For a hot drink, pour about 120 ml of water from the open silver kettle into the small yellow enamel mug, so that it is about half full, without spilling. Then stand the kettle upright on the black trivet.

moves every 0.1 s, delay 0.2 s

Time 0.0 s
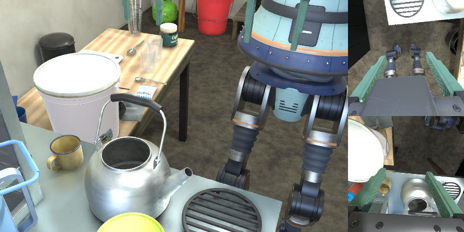C537 R480588474499600500592501462080e474546543 L549577415500600500408500538080e619529411

hold
R500501497499498501500e501496501 L502499499
R499504493497495503500e503491502 L504498498
R498506488494491506500e502496502 L508495497
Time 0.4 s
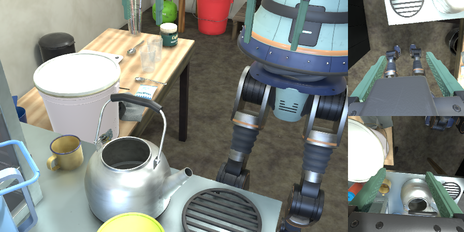C537 R480588474499600499593501462080e474546543 L549577415500600500408500538080e619529411

R497507484492488507500 L512493495
R497508482491486508500 L516492494
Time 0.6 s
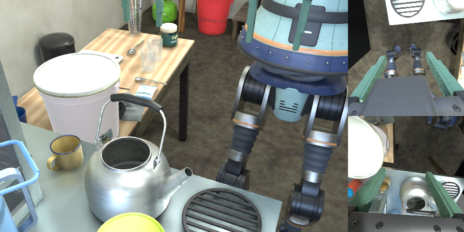C537 R479589472496600497594503467080e474544544 L550577414500600500408500538080e620529411

R497508482491486509500 L518491492
R497508482491486509500 L521489491
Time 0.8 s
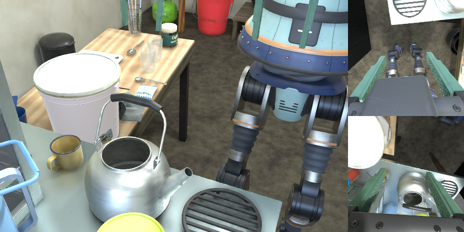C537 R479590468491599490597506476080e474545544 L553575413500600500408500538080e622528410

R496508482490487508500 L522488491
R496507482490487508500 L521488491
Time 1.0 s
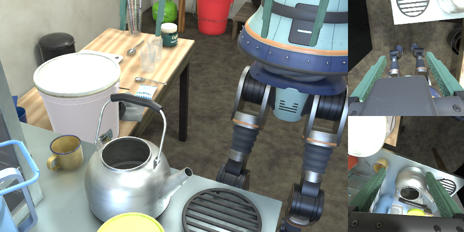C537 R478592464486597482598512486080e474547544 L558573411500600500408500538080e626527409

R497507483490487508500 L520488491
R496507484489487508500 L519490492
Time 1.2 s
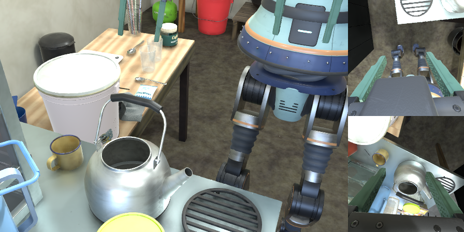C537 R477594460482595473598517495080e475546546 L563570409500600500408500538080e631527408

R496506484489487509500 L517491493e516493501
R497506485489487509500 L513493495e513490504
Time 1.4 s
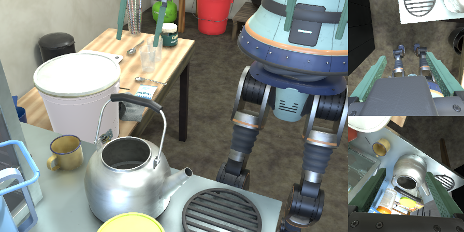C537 R476596457480591464597523504080e476544548 L567567407500600500408500538080e635526407

R497506485489488508500 L508496496e509492504
R496506485489488508500 L504498498
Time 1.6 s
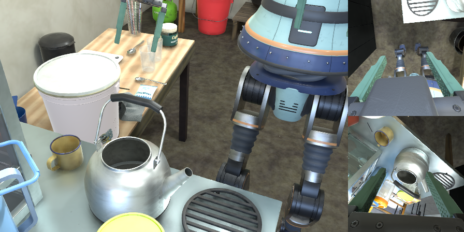C537 R475597453477586454595531511080e478542551 L571566406500600500408500538080e638525407

R496505486489488508500 L502499499
R497505486489487508500
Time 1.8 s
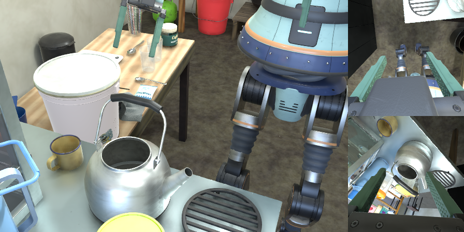C537 R475598450477581445591538517080e480541552 L572565405500600500408500538080e641523408

R497504486489487508500
R497504487489488508500
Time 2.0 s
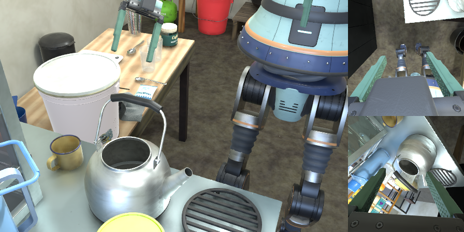C537 R474600447478574437587545522080e481540554 L572565405500600500408500538080e641523408

R497504487489488508500
R497504488488488508500
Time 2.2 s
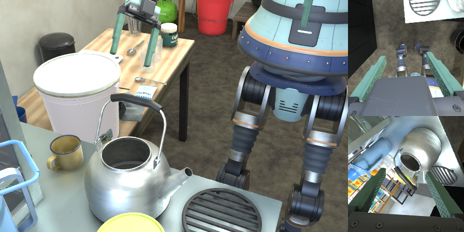C537 R473601444480567429581552527080e481540554 L572565405500600500408500538080e641523408

R498504488488487508500
R498503489489487508500
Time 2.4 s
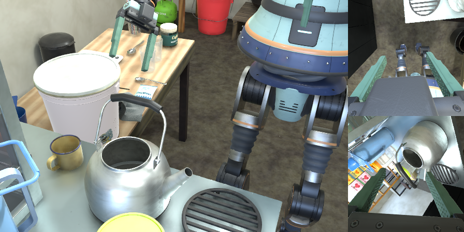C537 R472602441483560422575559529080e481541555 L572565405500600500408500538080e641523408

R498503489489488508500
R498503490488488508500
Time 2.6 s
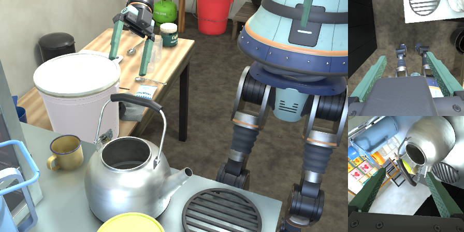C537 R472603438488552415568566531080e481543555 L572565405500600500408500538080e641523408

R498503490489488508500
R499504491489487509500
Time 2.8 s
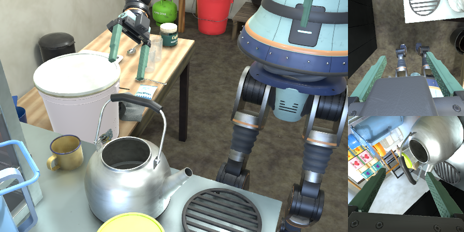C537 R472603436493544410561573531080e480548555 L572565405500600500408500538080e641523408

R500504492489487508500 L500500500
R499503492489488508500
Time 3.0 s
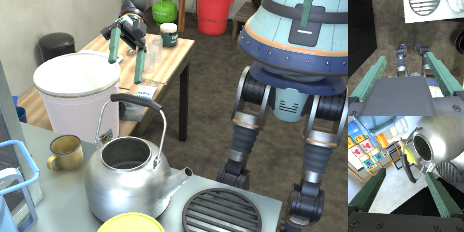C537 R471604434500536407553579530080e479554555 L572565405500600500408500538080e641523408

R499503493489488508500e492509487
R500502493489488508500
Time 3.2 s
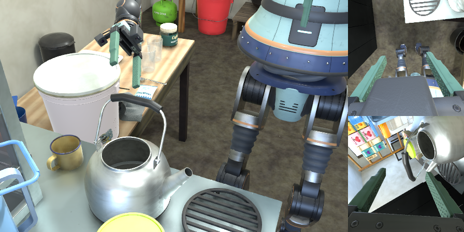C537 R471605432507528404545585528080e478559555 L572565405500600500408500538080e641523408

R499503494489488508500
R499502494489488508500
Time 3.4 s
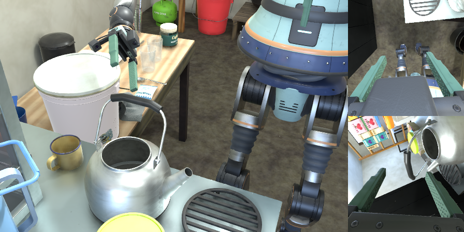C537 R471606431515521403537590525080e477561552 L572565405500600500408500538080e641523408

R500503495489488508500
R501503495489488508500
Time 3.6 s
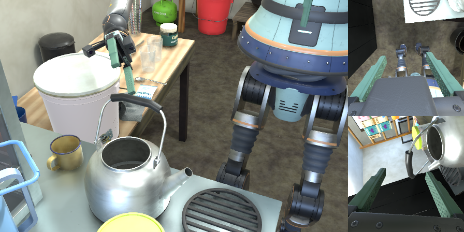C537 R471606429523513404529594520080e474562548 L572565405500600500408500538080e641523408

R501503496489488509500
R501502496489488509500
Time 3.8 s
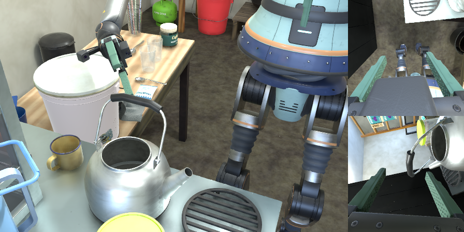C537 R471607428531507405521597514080e472563542 L572565405500600500408500538080e641523408

R501503497489488508500
R501502497489488508500
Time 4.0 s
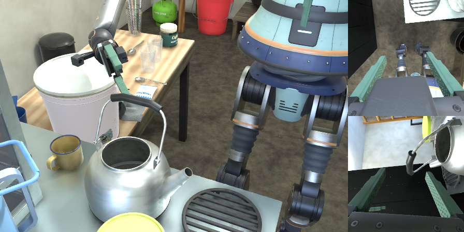C537 R471607427540502408513599508080e470563536 L572565405500600500408500538080e641523408

R502502497489487509500
R502502498490488509500
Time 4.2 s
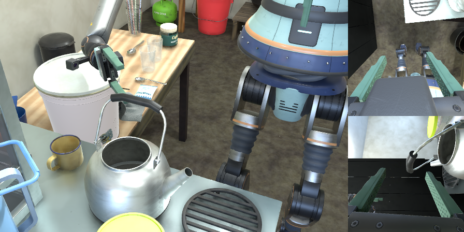C537 R471608427548497412507600500080e469565530 L572565405500600500408500538080e641523408

R502502498490488508500
R502502498489488508500
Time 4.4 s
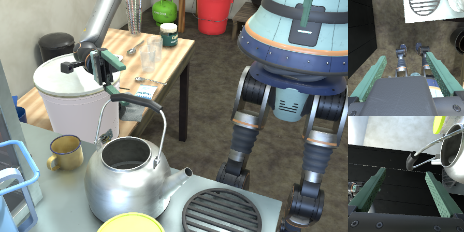C537 R472608426557493418500600492080e468567523 L572565405500600500408500538080e641523408

R503503498489488509500
R503502499491489508500
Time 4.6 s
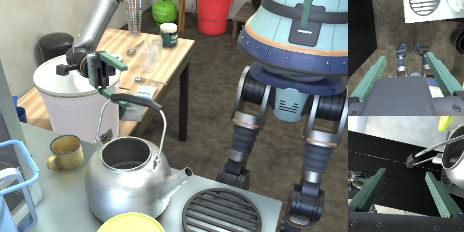C537 R472609426565491425495599484080e468569517 L572565405500600500408500538080e641523408

R502501500493492506500
R501501500496495504500
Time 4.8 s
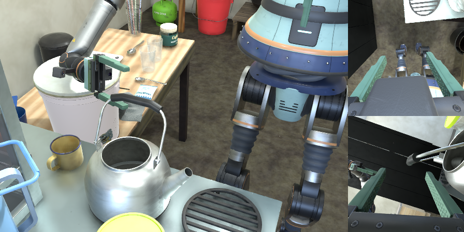C537 R473609425572490431490596475080e468572510 L572565405500600500408500538080e641523408

R501500500498498502500
hold
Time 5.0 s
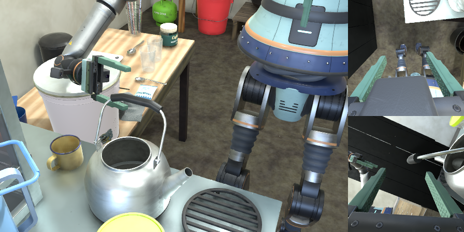C537 R473610425576490436488595471080e469574505 L572565405500600500408500538080e641523408

R500500500
R500500500500500500496
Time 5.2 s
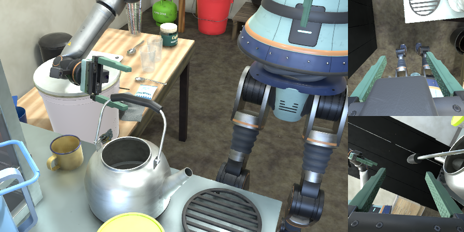C537 R473610425577490437487594470080e469575504 L572565405500600500408500538080e641523408

R503501495498500501500
R507501486494500502481e504503487
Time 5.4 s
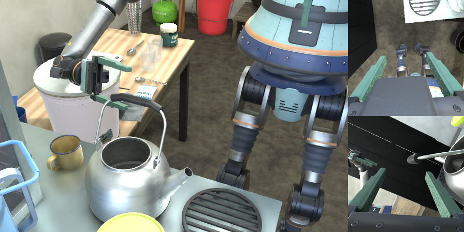C537 R473610425577490437487594469080e469575504 L572565405500600500408500538080e641523408

R514500478489500504500e505506480
R520498473485500506473
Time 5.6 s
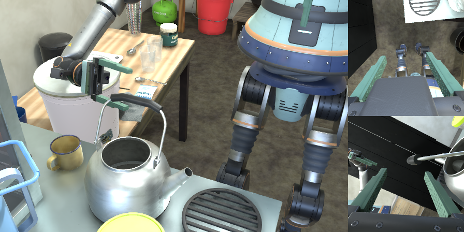C537 R474610424577489437486593467071e470575503 L572565405500600500408500538080e641523408

R523497473487500505500
R522496478493500503500
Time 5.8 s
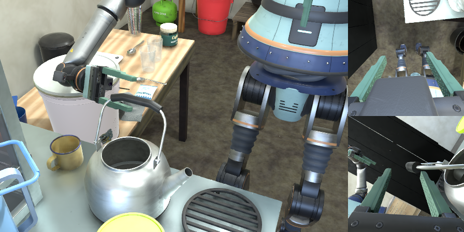C537 R478610418578486438483589458053e471576499 L572565405500600500408500538080e641523408

R516497486
R506499494499500501500
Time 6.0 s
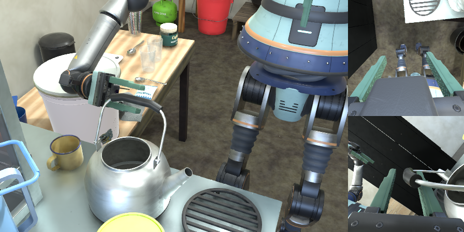C537 R483609413578483440480585451040e472578495 L572565405500600500408500538080e641523408

hold
R499500500500500500460
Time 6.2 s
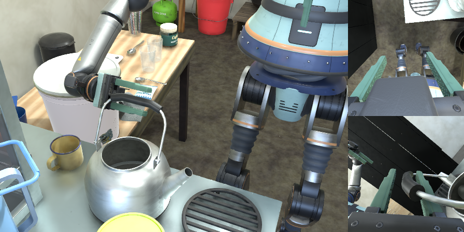C537 R486608410578483440479584449040e472577494 L572565405500600500408500538080e641523408

hold
hold
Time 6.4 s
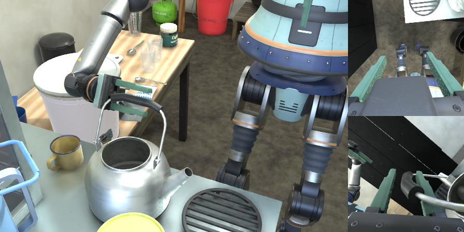C537 R486609410579483440479584449040e473578494 L572565405500600500408500538080e641523408

hold
hold
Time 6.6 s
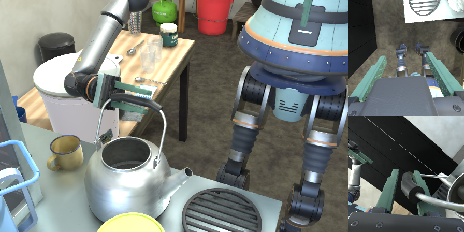C537 R486608410578483440479584449025e473578494 L572565405500600500408500538080e641523408

R500499501
hold
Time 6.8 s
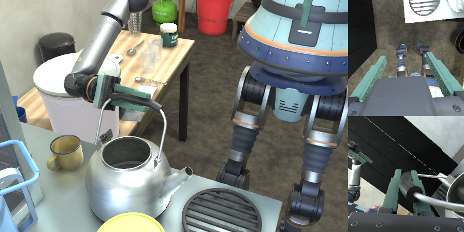C537 R486609410579483440480584449018e473578493 L572565405500600500408500538080e641523408

hold
R499497497504500498500
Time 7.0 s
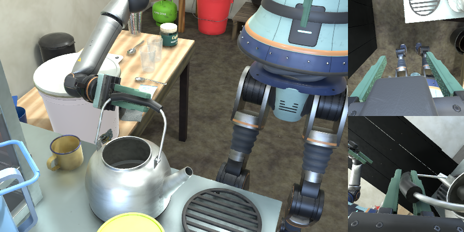C537 R486609410578483440480584449018e473578493 L572565405500600500408500538080e641523408

R497495493509500497500
R495494489513500495500
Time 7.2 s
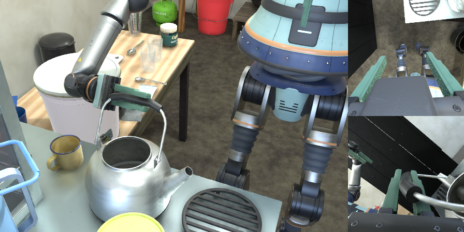C537 R486609410578483440480584450018e473578493 L572565405500600500408500538080e641523408

R494494486515500494500
R494495484516500494500
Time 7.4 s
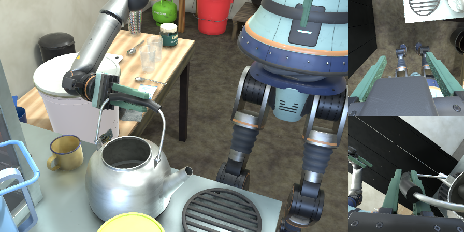C537 R485607408578486439483589457018e473577493 L572565405500600500408500538080e641523408

R494496483516500494500
R493496483517500494500
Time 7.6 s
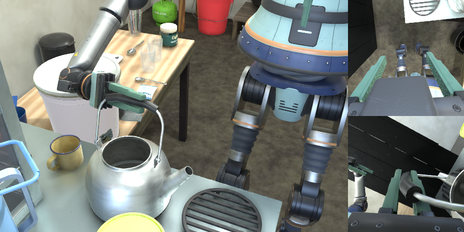C537 R484606405577489437488594468018e473575492 L572565405500600500408500538080e641523408

R494496484516500494500
R495490487514501495500
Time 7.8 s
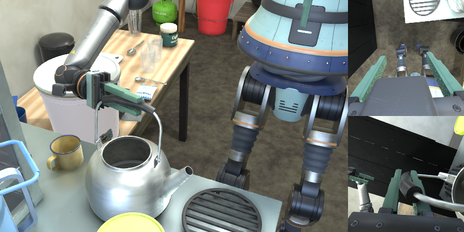C537 R482605401577493436493598481018e474574489 L572565405500600500408500538080e641523408

R496482490511501497500
R499476494506505501500
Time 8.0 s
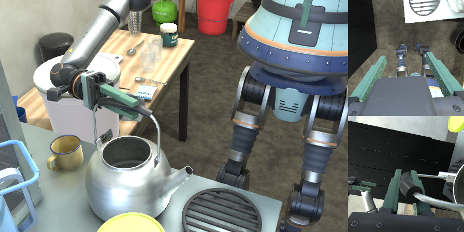C537 R481605398577498436497600493018e475574486 L572565405500600500408500538080e641523408

R505476498503509504500
R508478500502511506500
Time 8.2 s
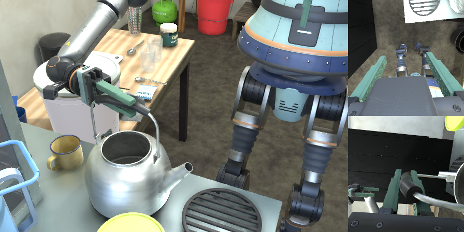C537 R480601395576502435499600501018e474571485 L572565405500600500408500538080e641523408

R509483499503512507500
R508488497504514507500
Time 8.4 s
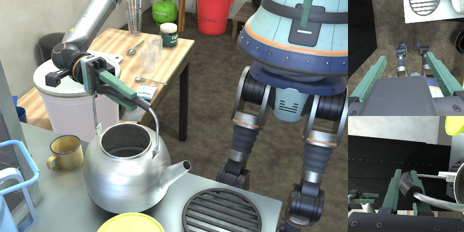C537 R481597395570506429495600503018e471564493 L572565405500600500408500538080e641523408

R506491496504515506500
R503491495504515505500
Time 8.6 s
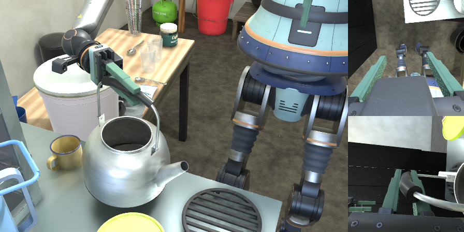C537 R483595394561513422489599508018e468559501 L572565405500600500408500538080e641523408

R500493495504515504500
R498494496504516503500
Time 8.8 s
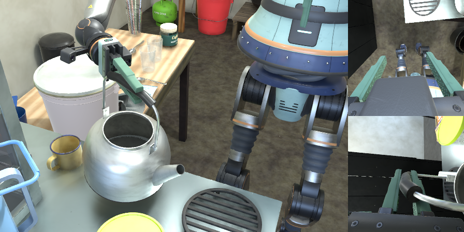C537 R484593393550518415486598512018e468556508 L572565405500600500408500538080e641523408

R496494497503517503500
R494494498503516503500
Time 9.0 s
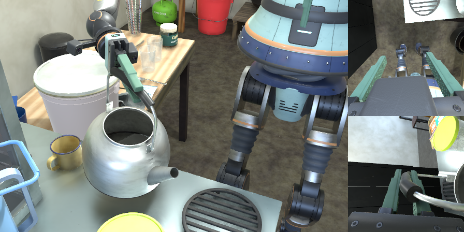C537 R483592392539522410485597517018e467555512 L572565405500600500408500538080e641523408

R492495499503517502500
R492495500502517501500
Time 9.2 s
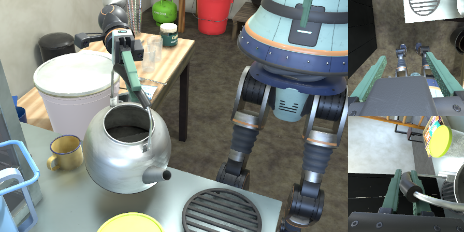C537 R482591392526525407486597522018e467554515 L572565405500600500408500538080e641523408

R491496502502517501500e499513505
R490495503502517501500
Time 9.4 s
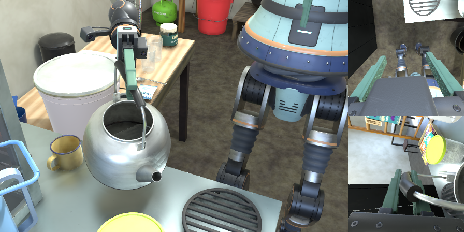C537 R480590391512527404488596525018e467555517 L572565405500600500408500538080e641523408

R488494505501517501500
R488492506500517500500
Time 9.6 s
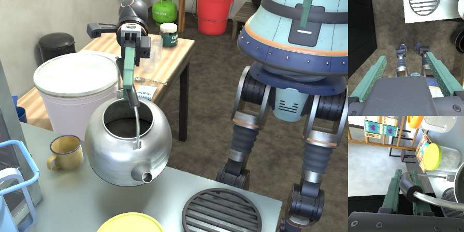C537 R478590392499529404491595529018e467558518 L572565405500600500408500538080e641523408

R487495508500517500500
R488496509501517500500
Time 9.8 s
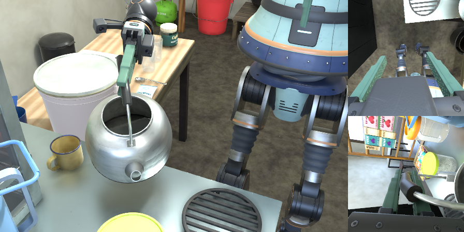C537 R475589393486528405495596529018e467560519 L572565405500600500408500538080e641523408

R488495510501518500500
R488494511500518500500
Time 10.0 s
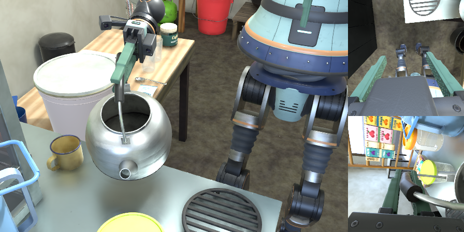C537 R472589395473528408499595530018e467560518 L572565405500600500408500538080e641523408

R488495512500518500500
R487497513501518500500
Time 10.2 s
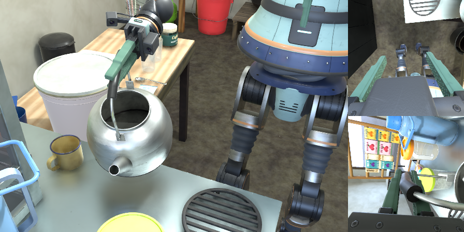C537 R469588397461529413503595530018e467561516 L572565405500600500408500538080e641523408

R488498514502517500500
R488496515501517500500
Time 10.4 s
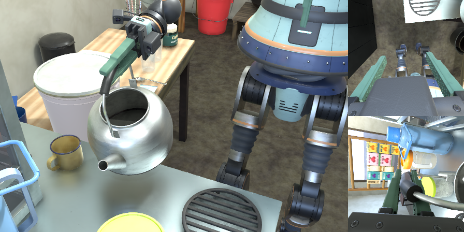C537 R466587400449528419507596529017e467561513 L572565405500600500408500538080e641523408

R488497516502518499500
R488499515502518499500
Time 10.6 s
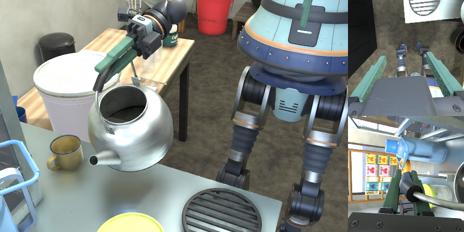C537 R463587403438529427511595528017e467561510 L572565405500600500408500538080e641523408

R488499515503518499500e502496481
R487500516503517498500e503495483
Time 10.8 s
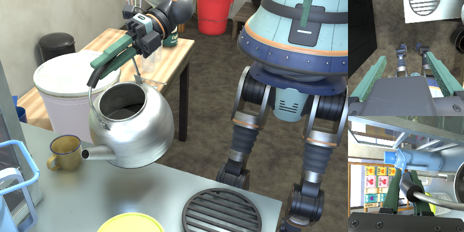C537 R460587407429530436516595527017e468561507 L572565405500600500408500538080e641523408

R487501517504517496500e502496486
R486503518504517496500e503495487 Le499500500
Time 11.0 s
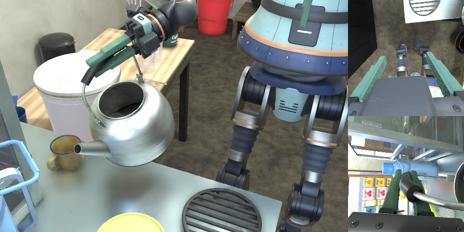C537 R457587410421531447520594526017e468561503 L572565405500600500408500538080e641523408

R486504518505517495500e503495488
R484505519505517494500e503497490
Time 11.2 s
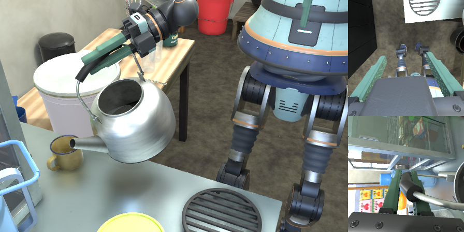C537 R454588413416535459526593526017e469560500 L572565405500600500408500538080e641522408

R485508521505516492500e501499496
R484510523505515492500e500501500
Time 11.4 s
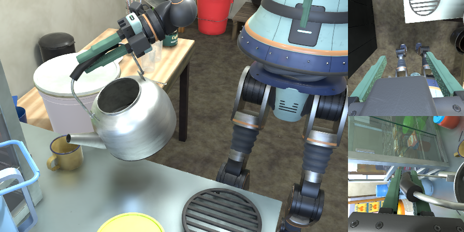C537 R451590417412539471533591525017e469559497 L572565405500600500408500538080e641523408

R484512526506515490500e500501501
R486513527506513490500e498502507
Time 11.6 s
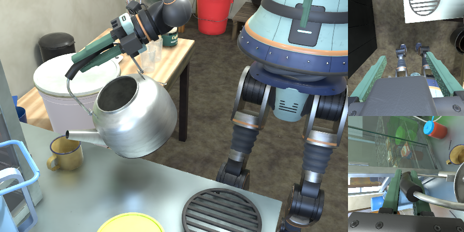C537 R447592422412544483540589523017e470559496 L572565405500600500408500538080e641523408

R490513527504509492500e497502511
R494510522503506494500e497501512
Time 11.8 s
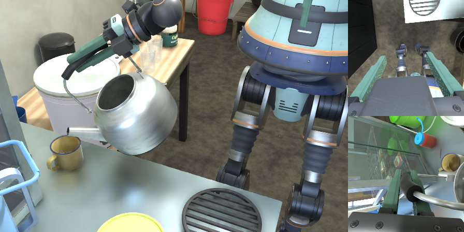C537 R443595428414551496549585521017e470559496 L572565405500600500408500538080e641522408

R499504511e498499506
Re500498501
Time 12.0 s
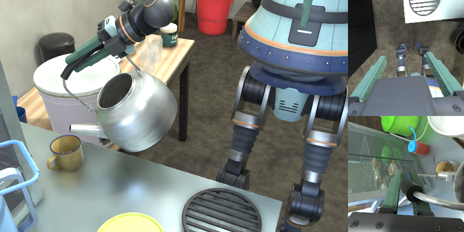C537 R441598433416554501553583520017e469560499 L572565405500600500408500538080e641523408

hold
R502498500501500496500
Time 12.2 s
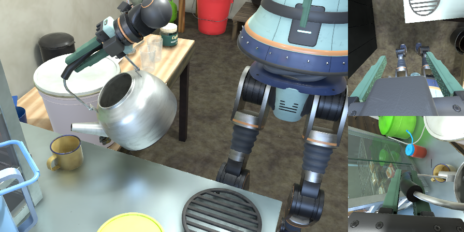C537 R441599435416555503554582520018e469560501 L572565405500600500408500538080e641523408

hold
hold
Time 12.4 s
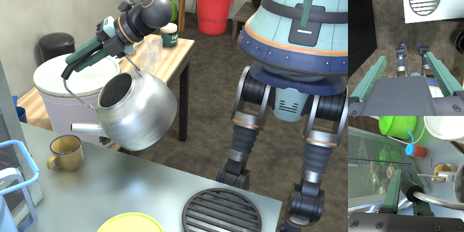C537 R441599435416555503554582520018e469560501 L572565405500600500408500538080e641523408

R501498501501500497500
hold
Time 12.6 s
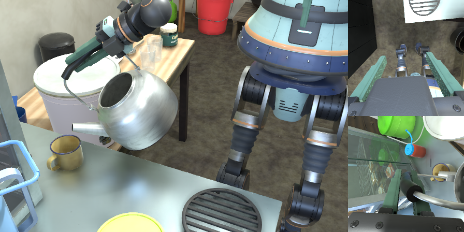C537 R441599435417556503555581520018e469560501 L572565405500600500408500538080e641523408

R498501500502500495500
R494505498502500494500
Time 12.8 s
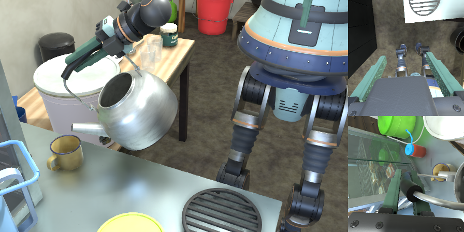C537 R440599435417556503555581520017e469560501 L572565405500600500408500538080e641523408

R493506497502500493500
R493505498503500493500
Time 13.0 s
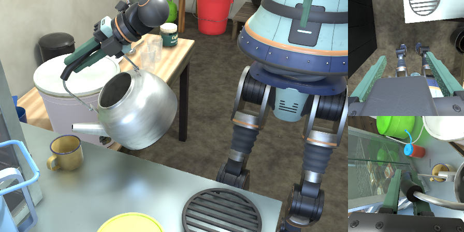C537 R439600435418557503557580521017e469560501 L572565405500600500408500538080e641523408

R494502498503500493500
R495501498502500494500
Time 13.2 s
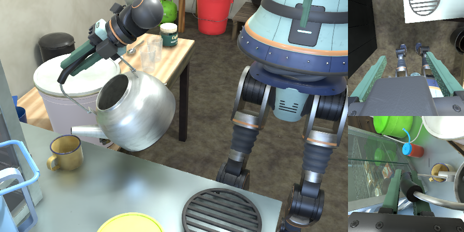C537 R437602434420560504559578521017e469561501 L572565405500600500408500538080e641523408

R496500498502500494500
R496499499502500494500
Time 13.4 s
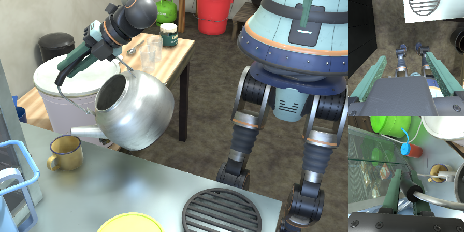C537 R436603434422562505561576522017e469561500 L572565405500600500408500538080e641523408

R497498499502500494500
R498497499502500494500
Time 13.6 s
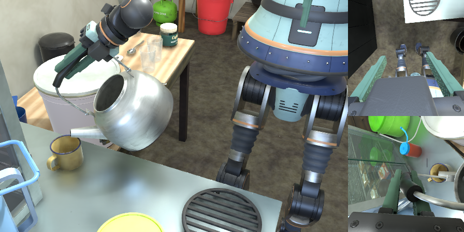C537 R434603433423564506563574523018e469561500 L572565405500600500408500538080e641523408

R498497499502500494500
R498498499502500495500
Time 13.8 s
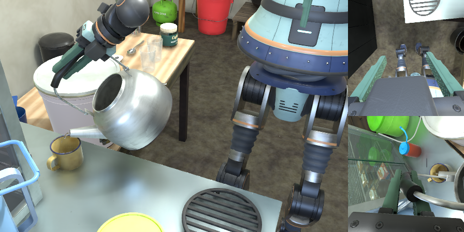C537 R433603433424565506565573523018e469560500 L572565405500600500408500538080e641523408

hold
R502498501502500496500
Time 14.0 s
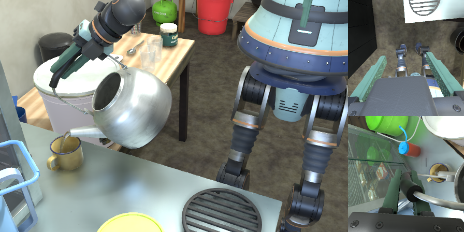C537 R432603432426567506566571524018e469560499 L572565405500600500408500538080e641523408

hold
hold
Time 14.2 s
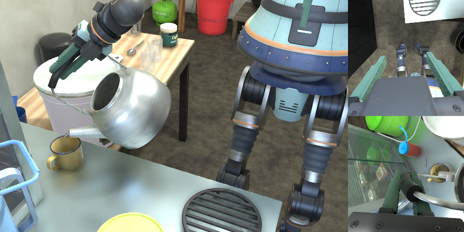C537 R432603432426567506566571524018e469560499 L572565405500600500408500538080e641523408

hold
hold
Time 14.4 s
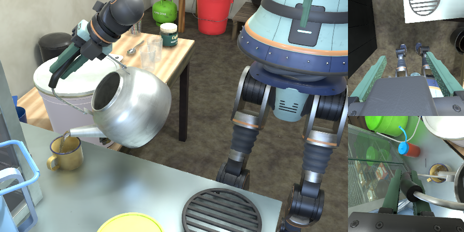C537 R432603432426567507566571524018e469560499 L572565405500600500408500538080e641523408

R502499501
R503499502
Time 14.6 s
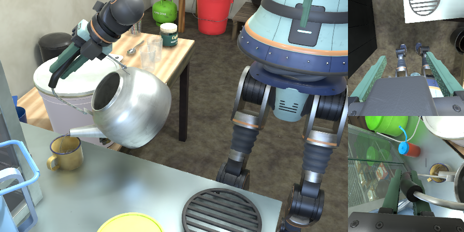C537 R432603432426567506566571524018e469560499 L572565405500600500408500538080e641523408

hold
hold
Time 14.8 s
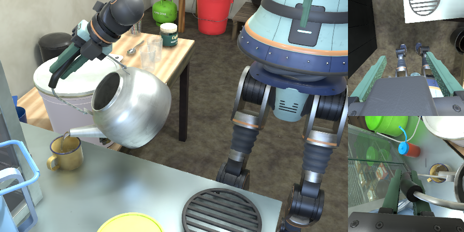C537 R432603432426567507566571524018e469560499 L572565405500600500408500538080e641523408

hold
hold
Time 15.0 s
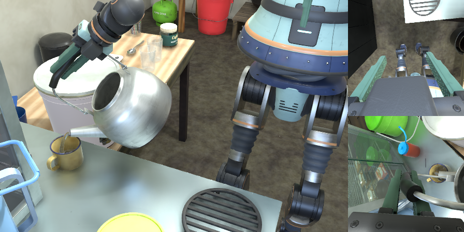C537 R432603433426567507566571524018e469560499 L572565405500600500408500538080e641523408

hold
hold
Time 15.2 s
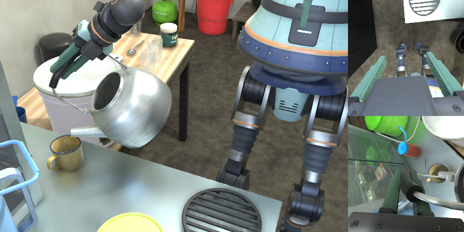C537 R432603433426567507566571524018e469560499 L572565405500600500408500538080e641523408

hold
hold
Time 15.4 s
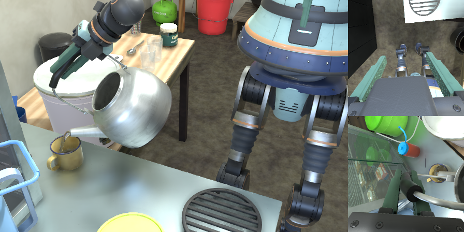C537 R432603433426567507566571524018e469560499 L572565405500600500408500538080e641523408

hold
hold
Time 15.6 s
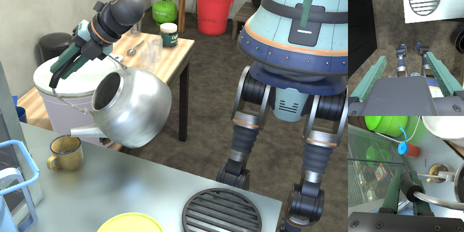C537 R432603433426567507566571524018e469560499 L572565405500600500408500538080e641523408

hold
hold
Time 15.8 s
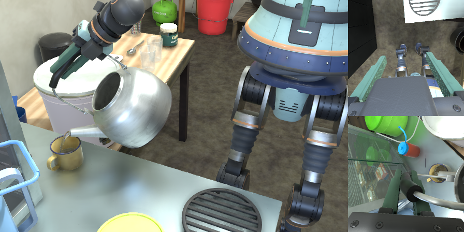C537 R432603433426567507566571524018e469560499 L572565405500600500408500538080e641523408

hold
hold
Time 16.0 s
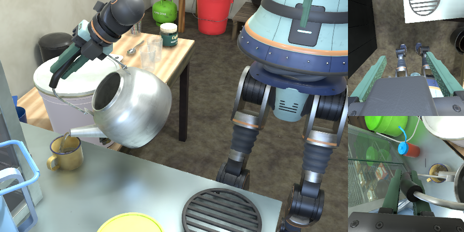C537 R432603432426567507566571524018e469560499 L572565405500600500408500538080e641523408

hold
hold
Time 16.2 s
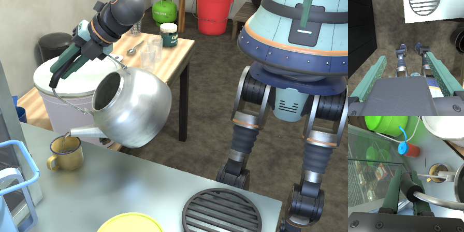C537 R432603433426567507566571524018e469560499 L572565405500600500408500538080e641523408

hold
hold
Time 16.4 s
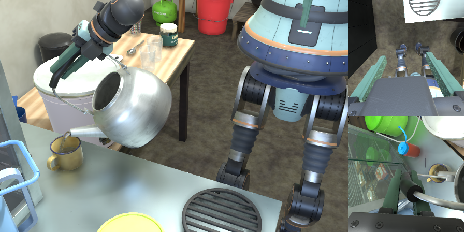C537 R432603433426567507566571524018e469560499 L572565405500600500408500538080e641523408

hold
hold
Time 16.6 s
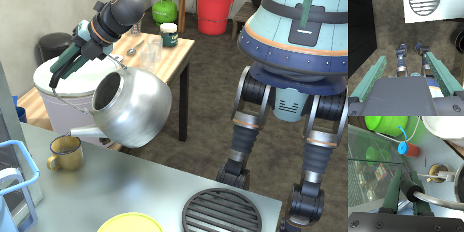C537 R432603432426567507566571524018e469560499 L572565405500600500408500538080e641523408

hold
hold
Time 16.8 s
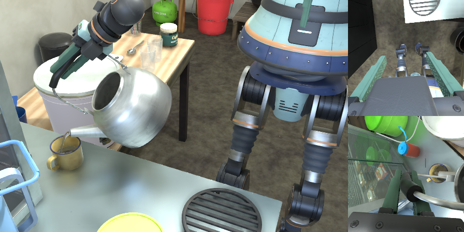C537 R432603433426567507566571524018e469560499 L572565405500600500408500538080e641523408

hold
hold
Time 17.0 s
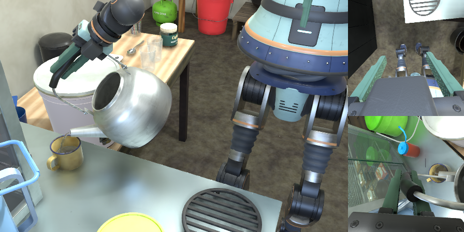C537 R432603432426567507566571524018e469560499 L572565405500600500408500538080e641523408

hold
hold
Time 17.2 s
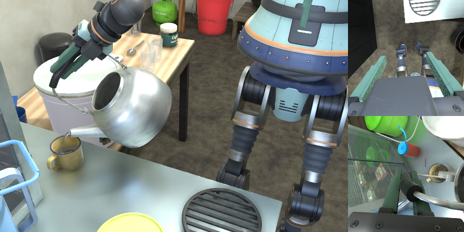C537 R432603433426567507566571524018e469560499 L572565405500600500408500538080e641523408

hold
hold
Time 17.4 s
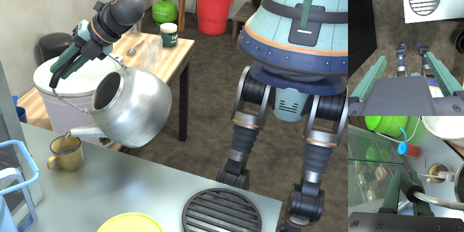C537 R432603433426567507566571524018e469560499 L572565405500600500408500538080e641523408

hold
hold
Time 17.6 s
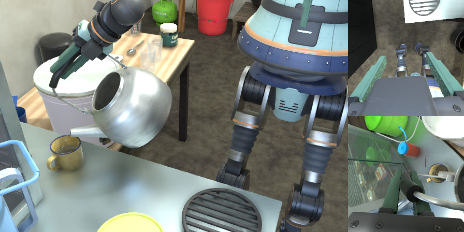C537 R432603433426567507566571524018e469560499 L572565405500600500408500538080e641523408

hold
hold
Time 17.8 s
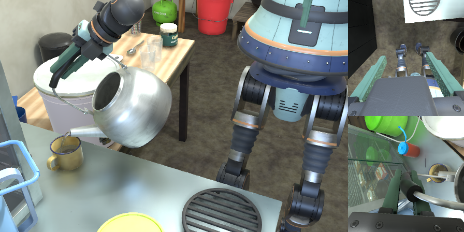C537 R432603433426567507566571524018e469560499 L572565405500600500408500538080e641523408

hold
hold
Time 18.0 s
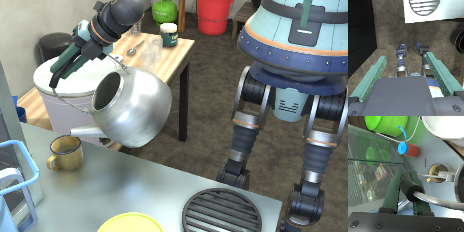C537 R432603433426567507566571524018e469560499 L572565405500600500408500538080e641523408

hold
hold
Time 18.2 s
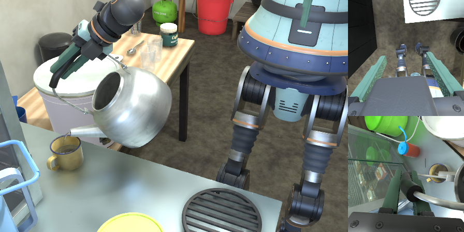C537 R432603433426567507566571524018e469560499 L572565405500600500408500538080e641523408

hold
hold
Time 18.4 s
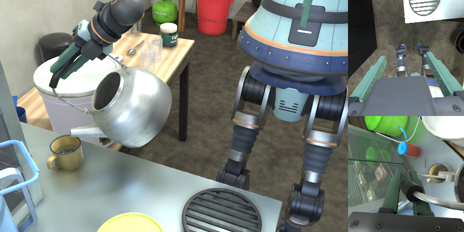C537 R432603433426567507566571524018e469560499 L572565405500600500408500538080e641523408

hold
hold
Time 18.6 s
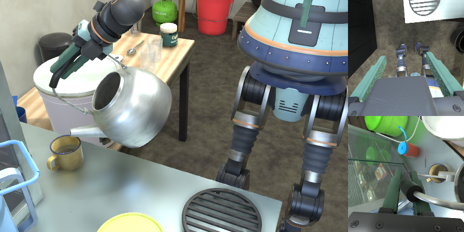C537 R432603433426567507566571524018e469560499 L572565405500600500408500538080e641523408

hold
hold
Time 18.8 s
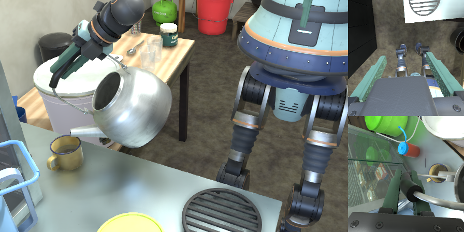C537 R432603433426567507566571524018e469560499 L572565405500600500408500538080e641523408

hold
hold
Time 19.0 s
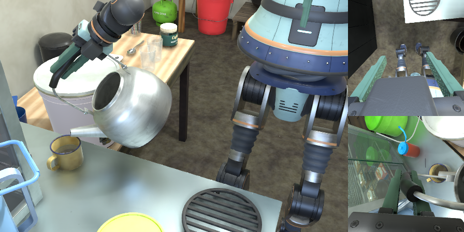C537 R432603433426567507566571524018e469560499 L572565405500600500408500538080e641523408

hold
hold
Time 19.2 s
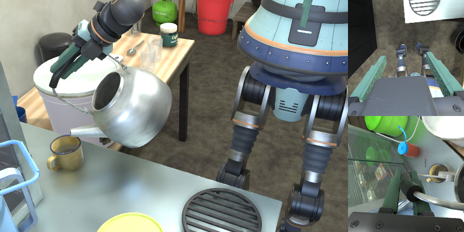C537 R432603433426567507566571524018e469560499 L572565405500600500408500538080e641523408

R501498500501500496500
hold
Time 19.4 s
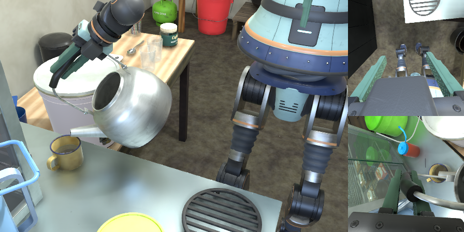C537 R432603433426567507566571524018e469560499 L572565405500600500408500538080e641523408

R501498500
hold
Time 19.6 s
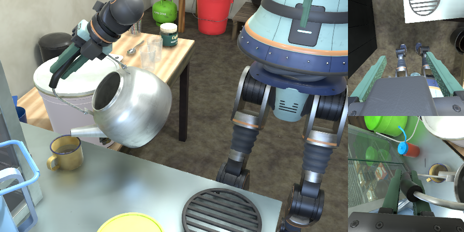C537 R432603432427568507567570524018e469560499 L572565405500600500408500538080e641523408

hold
hold
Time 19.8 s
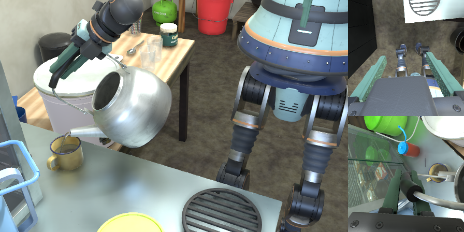C537 R432603432427568506567570524018e469560499 L572565405500600500408500538080e641523408

hold
hold
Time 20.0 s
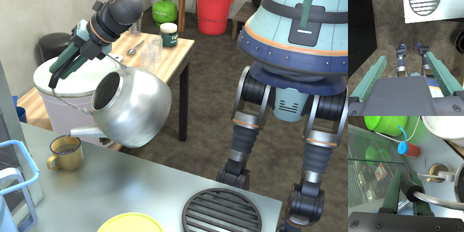C537 R432603432427568506567570524018e469560499 L572565405500600500408500538080e641523408

hold
hold
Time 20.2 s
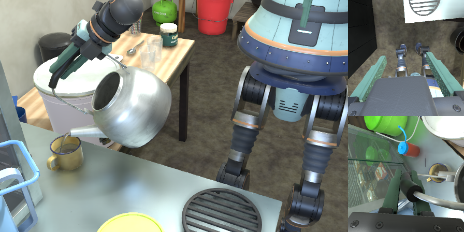C537 R432603432427568506567570524018e469560499 L572565405500600500408500538080e641523408

hold
hold
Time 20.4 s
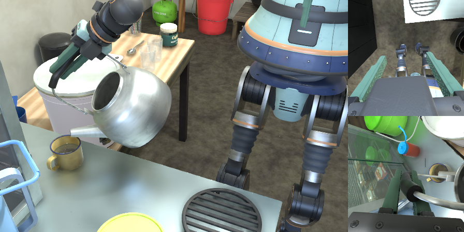C537 R432603432427568506567570524018e469560499 L572565405500600500408500538080e641523408

hold
hold
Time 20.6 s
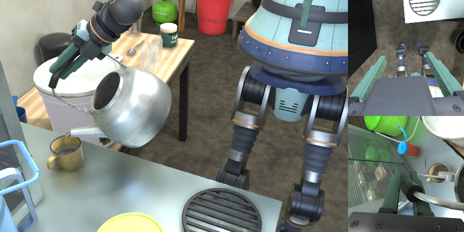C537 R432603432427568506567570524018e469560499 L572565405500600500408500538080e641523408

hold
hold
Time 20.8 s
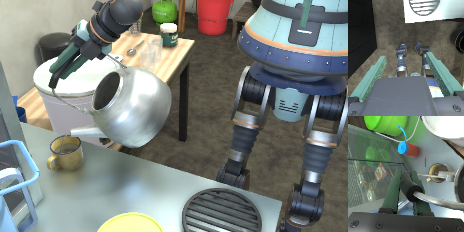C537 R432603432427568506567570524018e469560499 L572565405500600500408500538080e641523408

hold
R508495503500500501500
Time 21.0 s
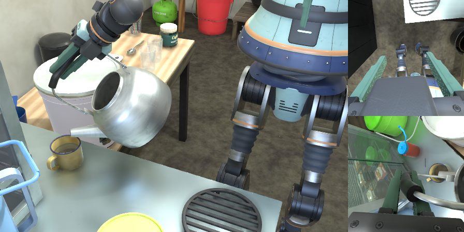C537 R432603432427568506567570524018e469560499 L572565405500600500408500538080e641523408

R516490505498500505500
R526484505498499507500
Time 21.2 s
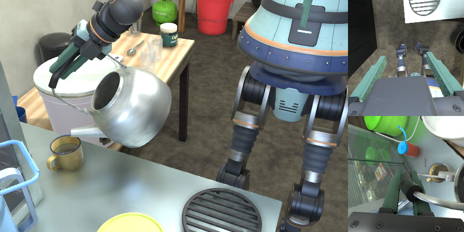C537 R432603432426567506566571524018e469560499 L572565405500600500408500538080e641523408

R533478499497497508500
R538480484497493507500e503496486
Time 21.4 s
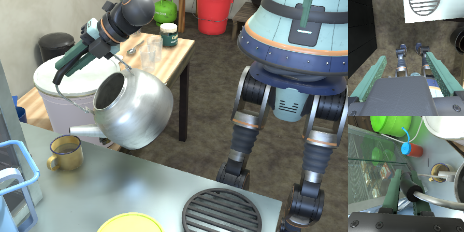C537 R436601434421561504560577522018e469560500 L572565405500600500408500538080e641523408

R539485469497488505500e506496477
R539489461497485504500e508497473
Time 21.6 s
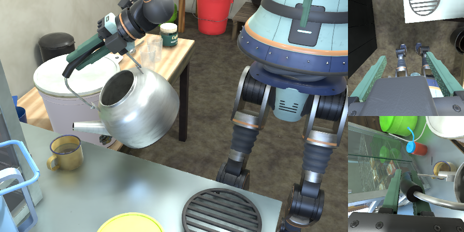C537 R444596432416554499552582522018e469560500 L572565405500600500408500538080e641523408

R537491461497484504500e508499476
R537493462497483504500e509498477
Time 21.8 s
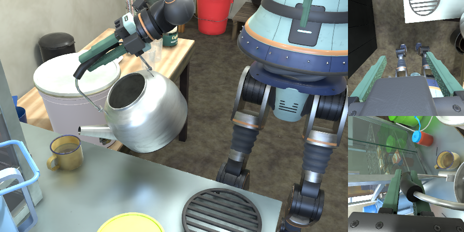C537 R452594424414549489545586524018e470559495 L572565405500600500408500538080e641522408

R537494465497483503500e510498478
R538493467495483503500e510499480
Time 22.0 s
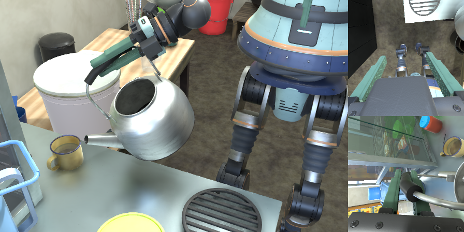C537 R461592416413544476538589526017e472559489 L572565405500600500408500538080e641522408

R539494470495484503500e509501482
R539495473495484504500e508502484
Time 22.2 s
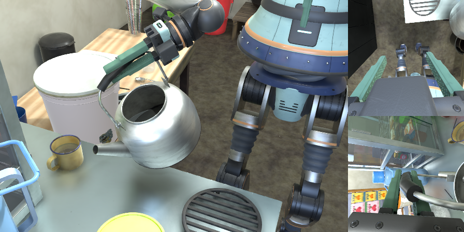C537 R469591408415539464530591527017e474559485 L572565405500600500408500538080e641523408

R539495475495483504500e508501486
R538496478494484503500e507500487
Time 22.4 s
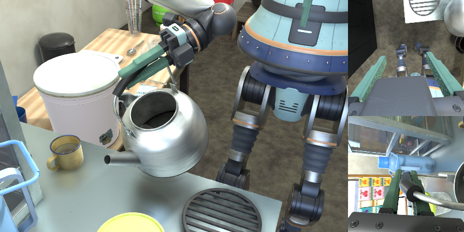C537 R477590401419533452523594526017e476560481 L572565405500600500408500538080e641522408

R537496480493485502500e507500488 L500499501
R537496482493484503500e507503490 Le499501500
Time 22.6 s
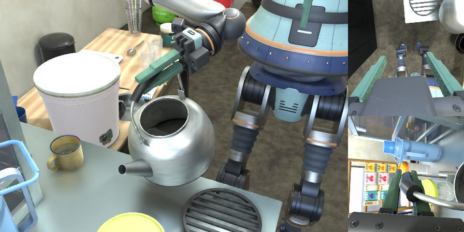C537 R486589395425527440516596523017e477560478 L572565405500600500408500538080e641523408

R537497484493484503500e506505491 Le500501499
R537499485493485502500e507505491
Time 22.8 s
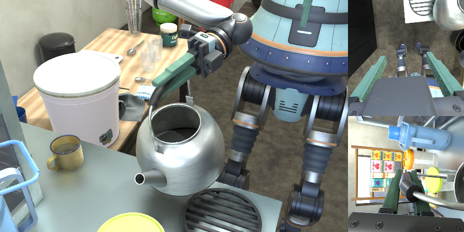C537 R494589391432521430511598518017e479561475 L572565405500600500408500538080e641523408

R537500485492484502500e508506491
R538502484492484501500e509508490
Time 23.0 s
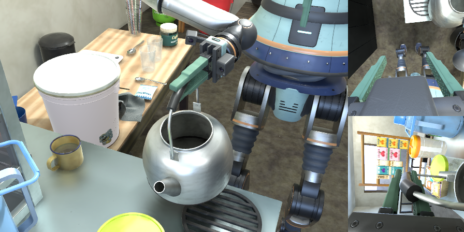C537 R502589387440514421506599512017e480562474 L572565405500600500408500538080e641523408

R539507483494485501500e510508488
R537514480497487500500e515510484
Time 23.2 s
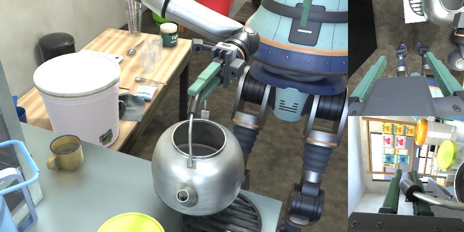C537 R510589384450506413504600505017e482564472 L572565405500600500408500538080e641523408

R532519479499491500500e518512482
R521521486500495500500e516514486
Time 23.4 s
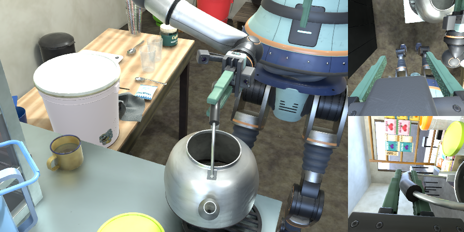C537 R519592379460502408503600501017e484566469 L572565405500600500408500538080e641523408

R509517494e509509493
R502509499
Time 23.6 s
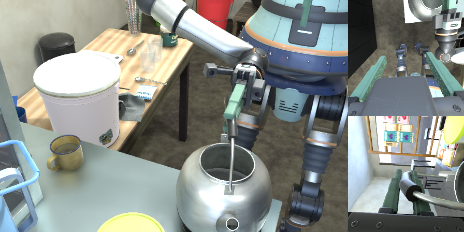C537 R525597375465500406503600499017e488569465 L572565405500600500408500538080e641523408

hold
hold
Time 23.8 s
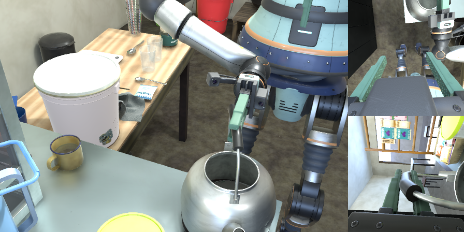C537 R527600374466501406503600500017e490572463 L572565405500600500408500538080e641523408

hold
R499502500500500503526
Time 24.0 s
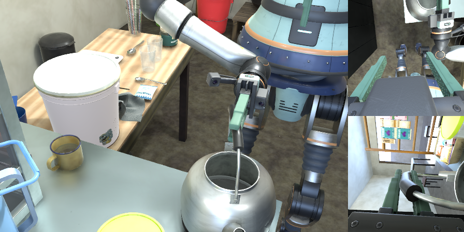C537 R527600374466500406503600499017e490572463 L572565405500600500408500538080e641523408

hold
hold
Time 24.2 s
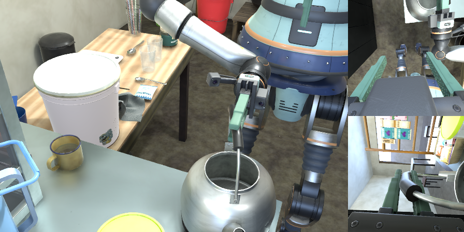C537 R527600374466500406502600499017e490572463 L572565405500600500408500538080e641523408

hold
hold
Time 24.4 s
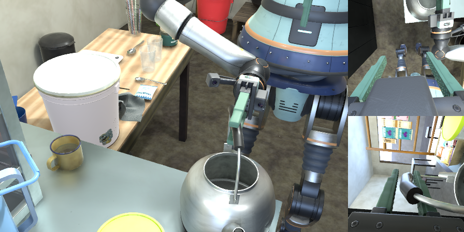C537 R527601374466499406500600499033e490572463 L572565405500600500408500538080e641523408

hold
R502500506500500500510
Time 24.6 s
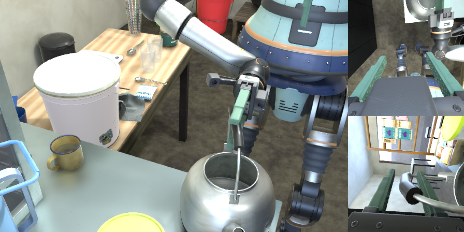C537 R527601374466499406500600499043e490572463 L572565405500600500408500538080e641523408

R506499515
R511495524500500500518
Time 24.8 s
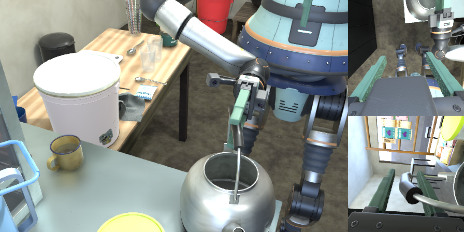C537 R527601374466499406500600499043e490572463 L572565405500600500408500538080e641523408

R517490530e499498500
R521483531500500500510
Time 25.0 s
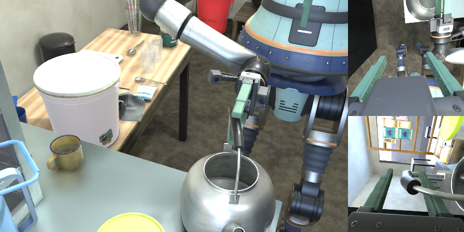C537 R528600379466499406500600499057e490573464 L572565405500600500408500538080e641523408

R524477528
R522476521500501500510
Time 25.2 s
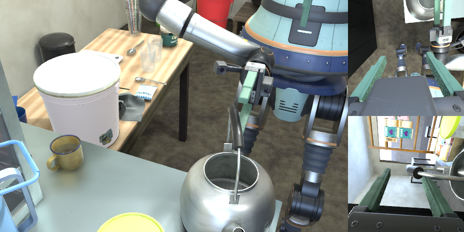C537 R533597386467500406500600499066e490572464 L572565405500600500408500538080e641523408

R518479514
R512485508
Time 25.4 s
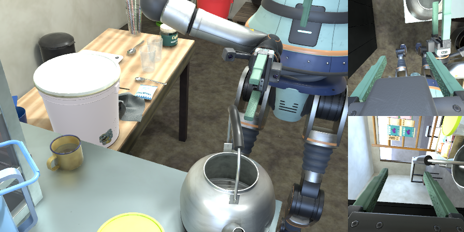C537 R538592392467500406500600500075e491572463 L572565405500600500408500538080e641523408

R505494503
R501498501
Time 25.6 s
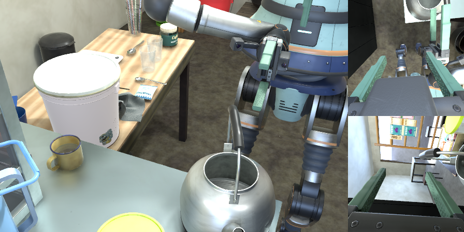C537 R541588394466500406500600500080e493571461 L572565405500600500408500538080e641523408

hold
hold
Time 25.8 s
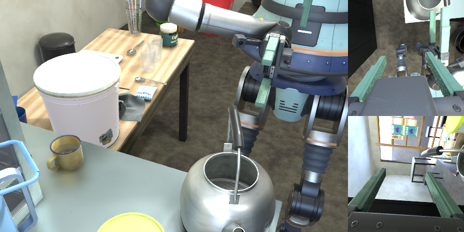C537 R542587395466500406500600500080e494571460 L572565405500600500408500538080e641523408

hold
hold
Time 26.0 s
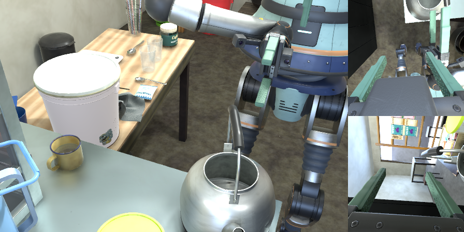C537 R542587395466500406500600500080e494571460 L572565405500600500408500538080e641523408

R499500499
R499500498
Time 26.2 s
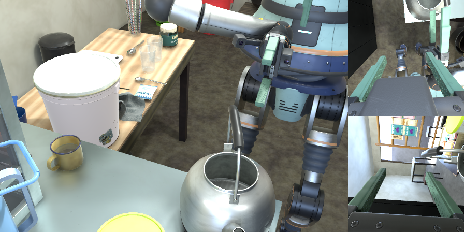C537 R542587395466500406500600500080e494571460 L572565405500600500408500538080e641523408

hold
hold
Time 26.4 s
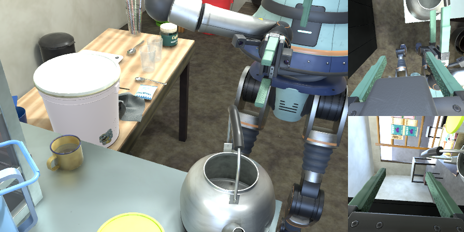C537 R542587395466500406500600500080e494571460 L572565405500600500408500538080e641523408

hold
hold
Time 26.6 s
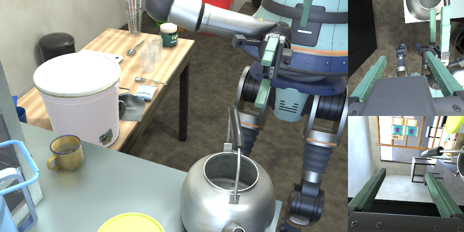C537 R542587394466500406500600500080e494571460 L572565405500600500408500538080e641523408

hold
hold
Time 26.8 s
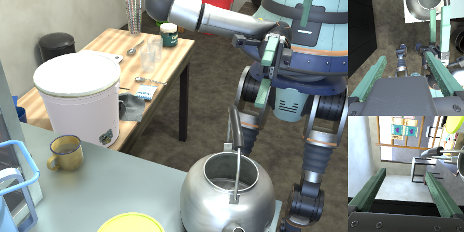C537 R542587394466500406500600500080e494571460 L572565405500600500408500538080e641523408

hold
hold
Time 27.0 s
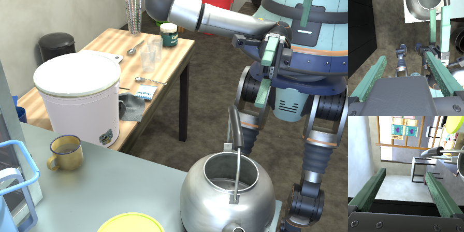C537 R542587394466500406500600500080e494571460 L572565405500600500408500538080e641523408

hold
hold
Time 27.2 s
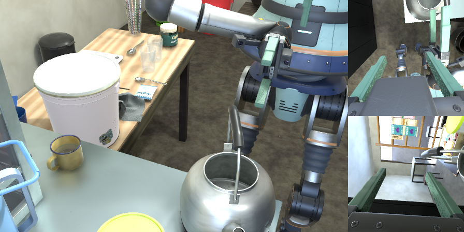C537 R542587394466500406500600500080e494571460 L572565405500600500408500538080e641523408

hold
hold
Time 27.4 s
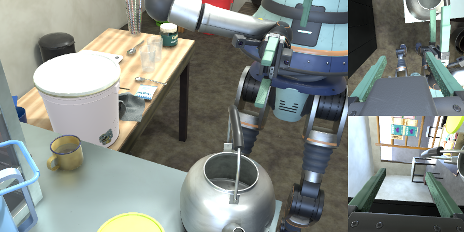C537 R542587394466500406500600500080e494571460 L572565405500600500408500538080e641523408

hold
hold
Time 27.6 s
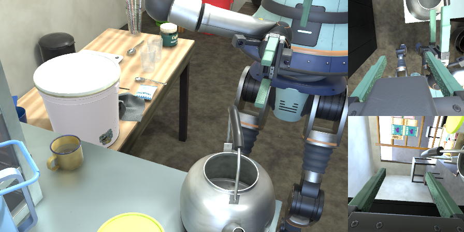C537 R542587394466500406500600500080e494571460 L572565405500600500408500538080e641523408

hold
hold
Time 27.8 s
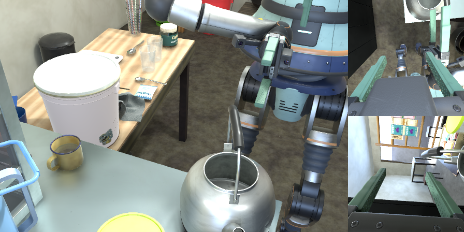C537 R542587394466500406500600500080e494571460 L572565405500600500408500538080e641523408

done
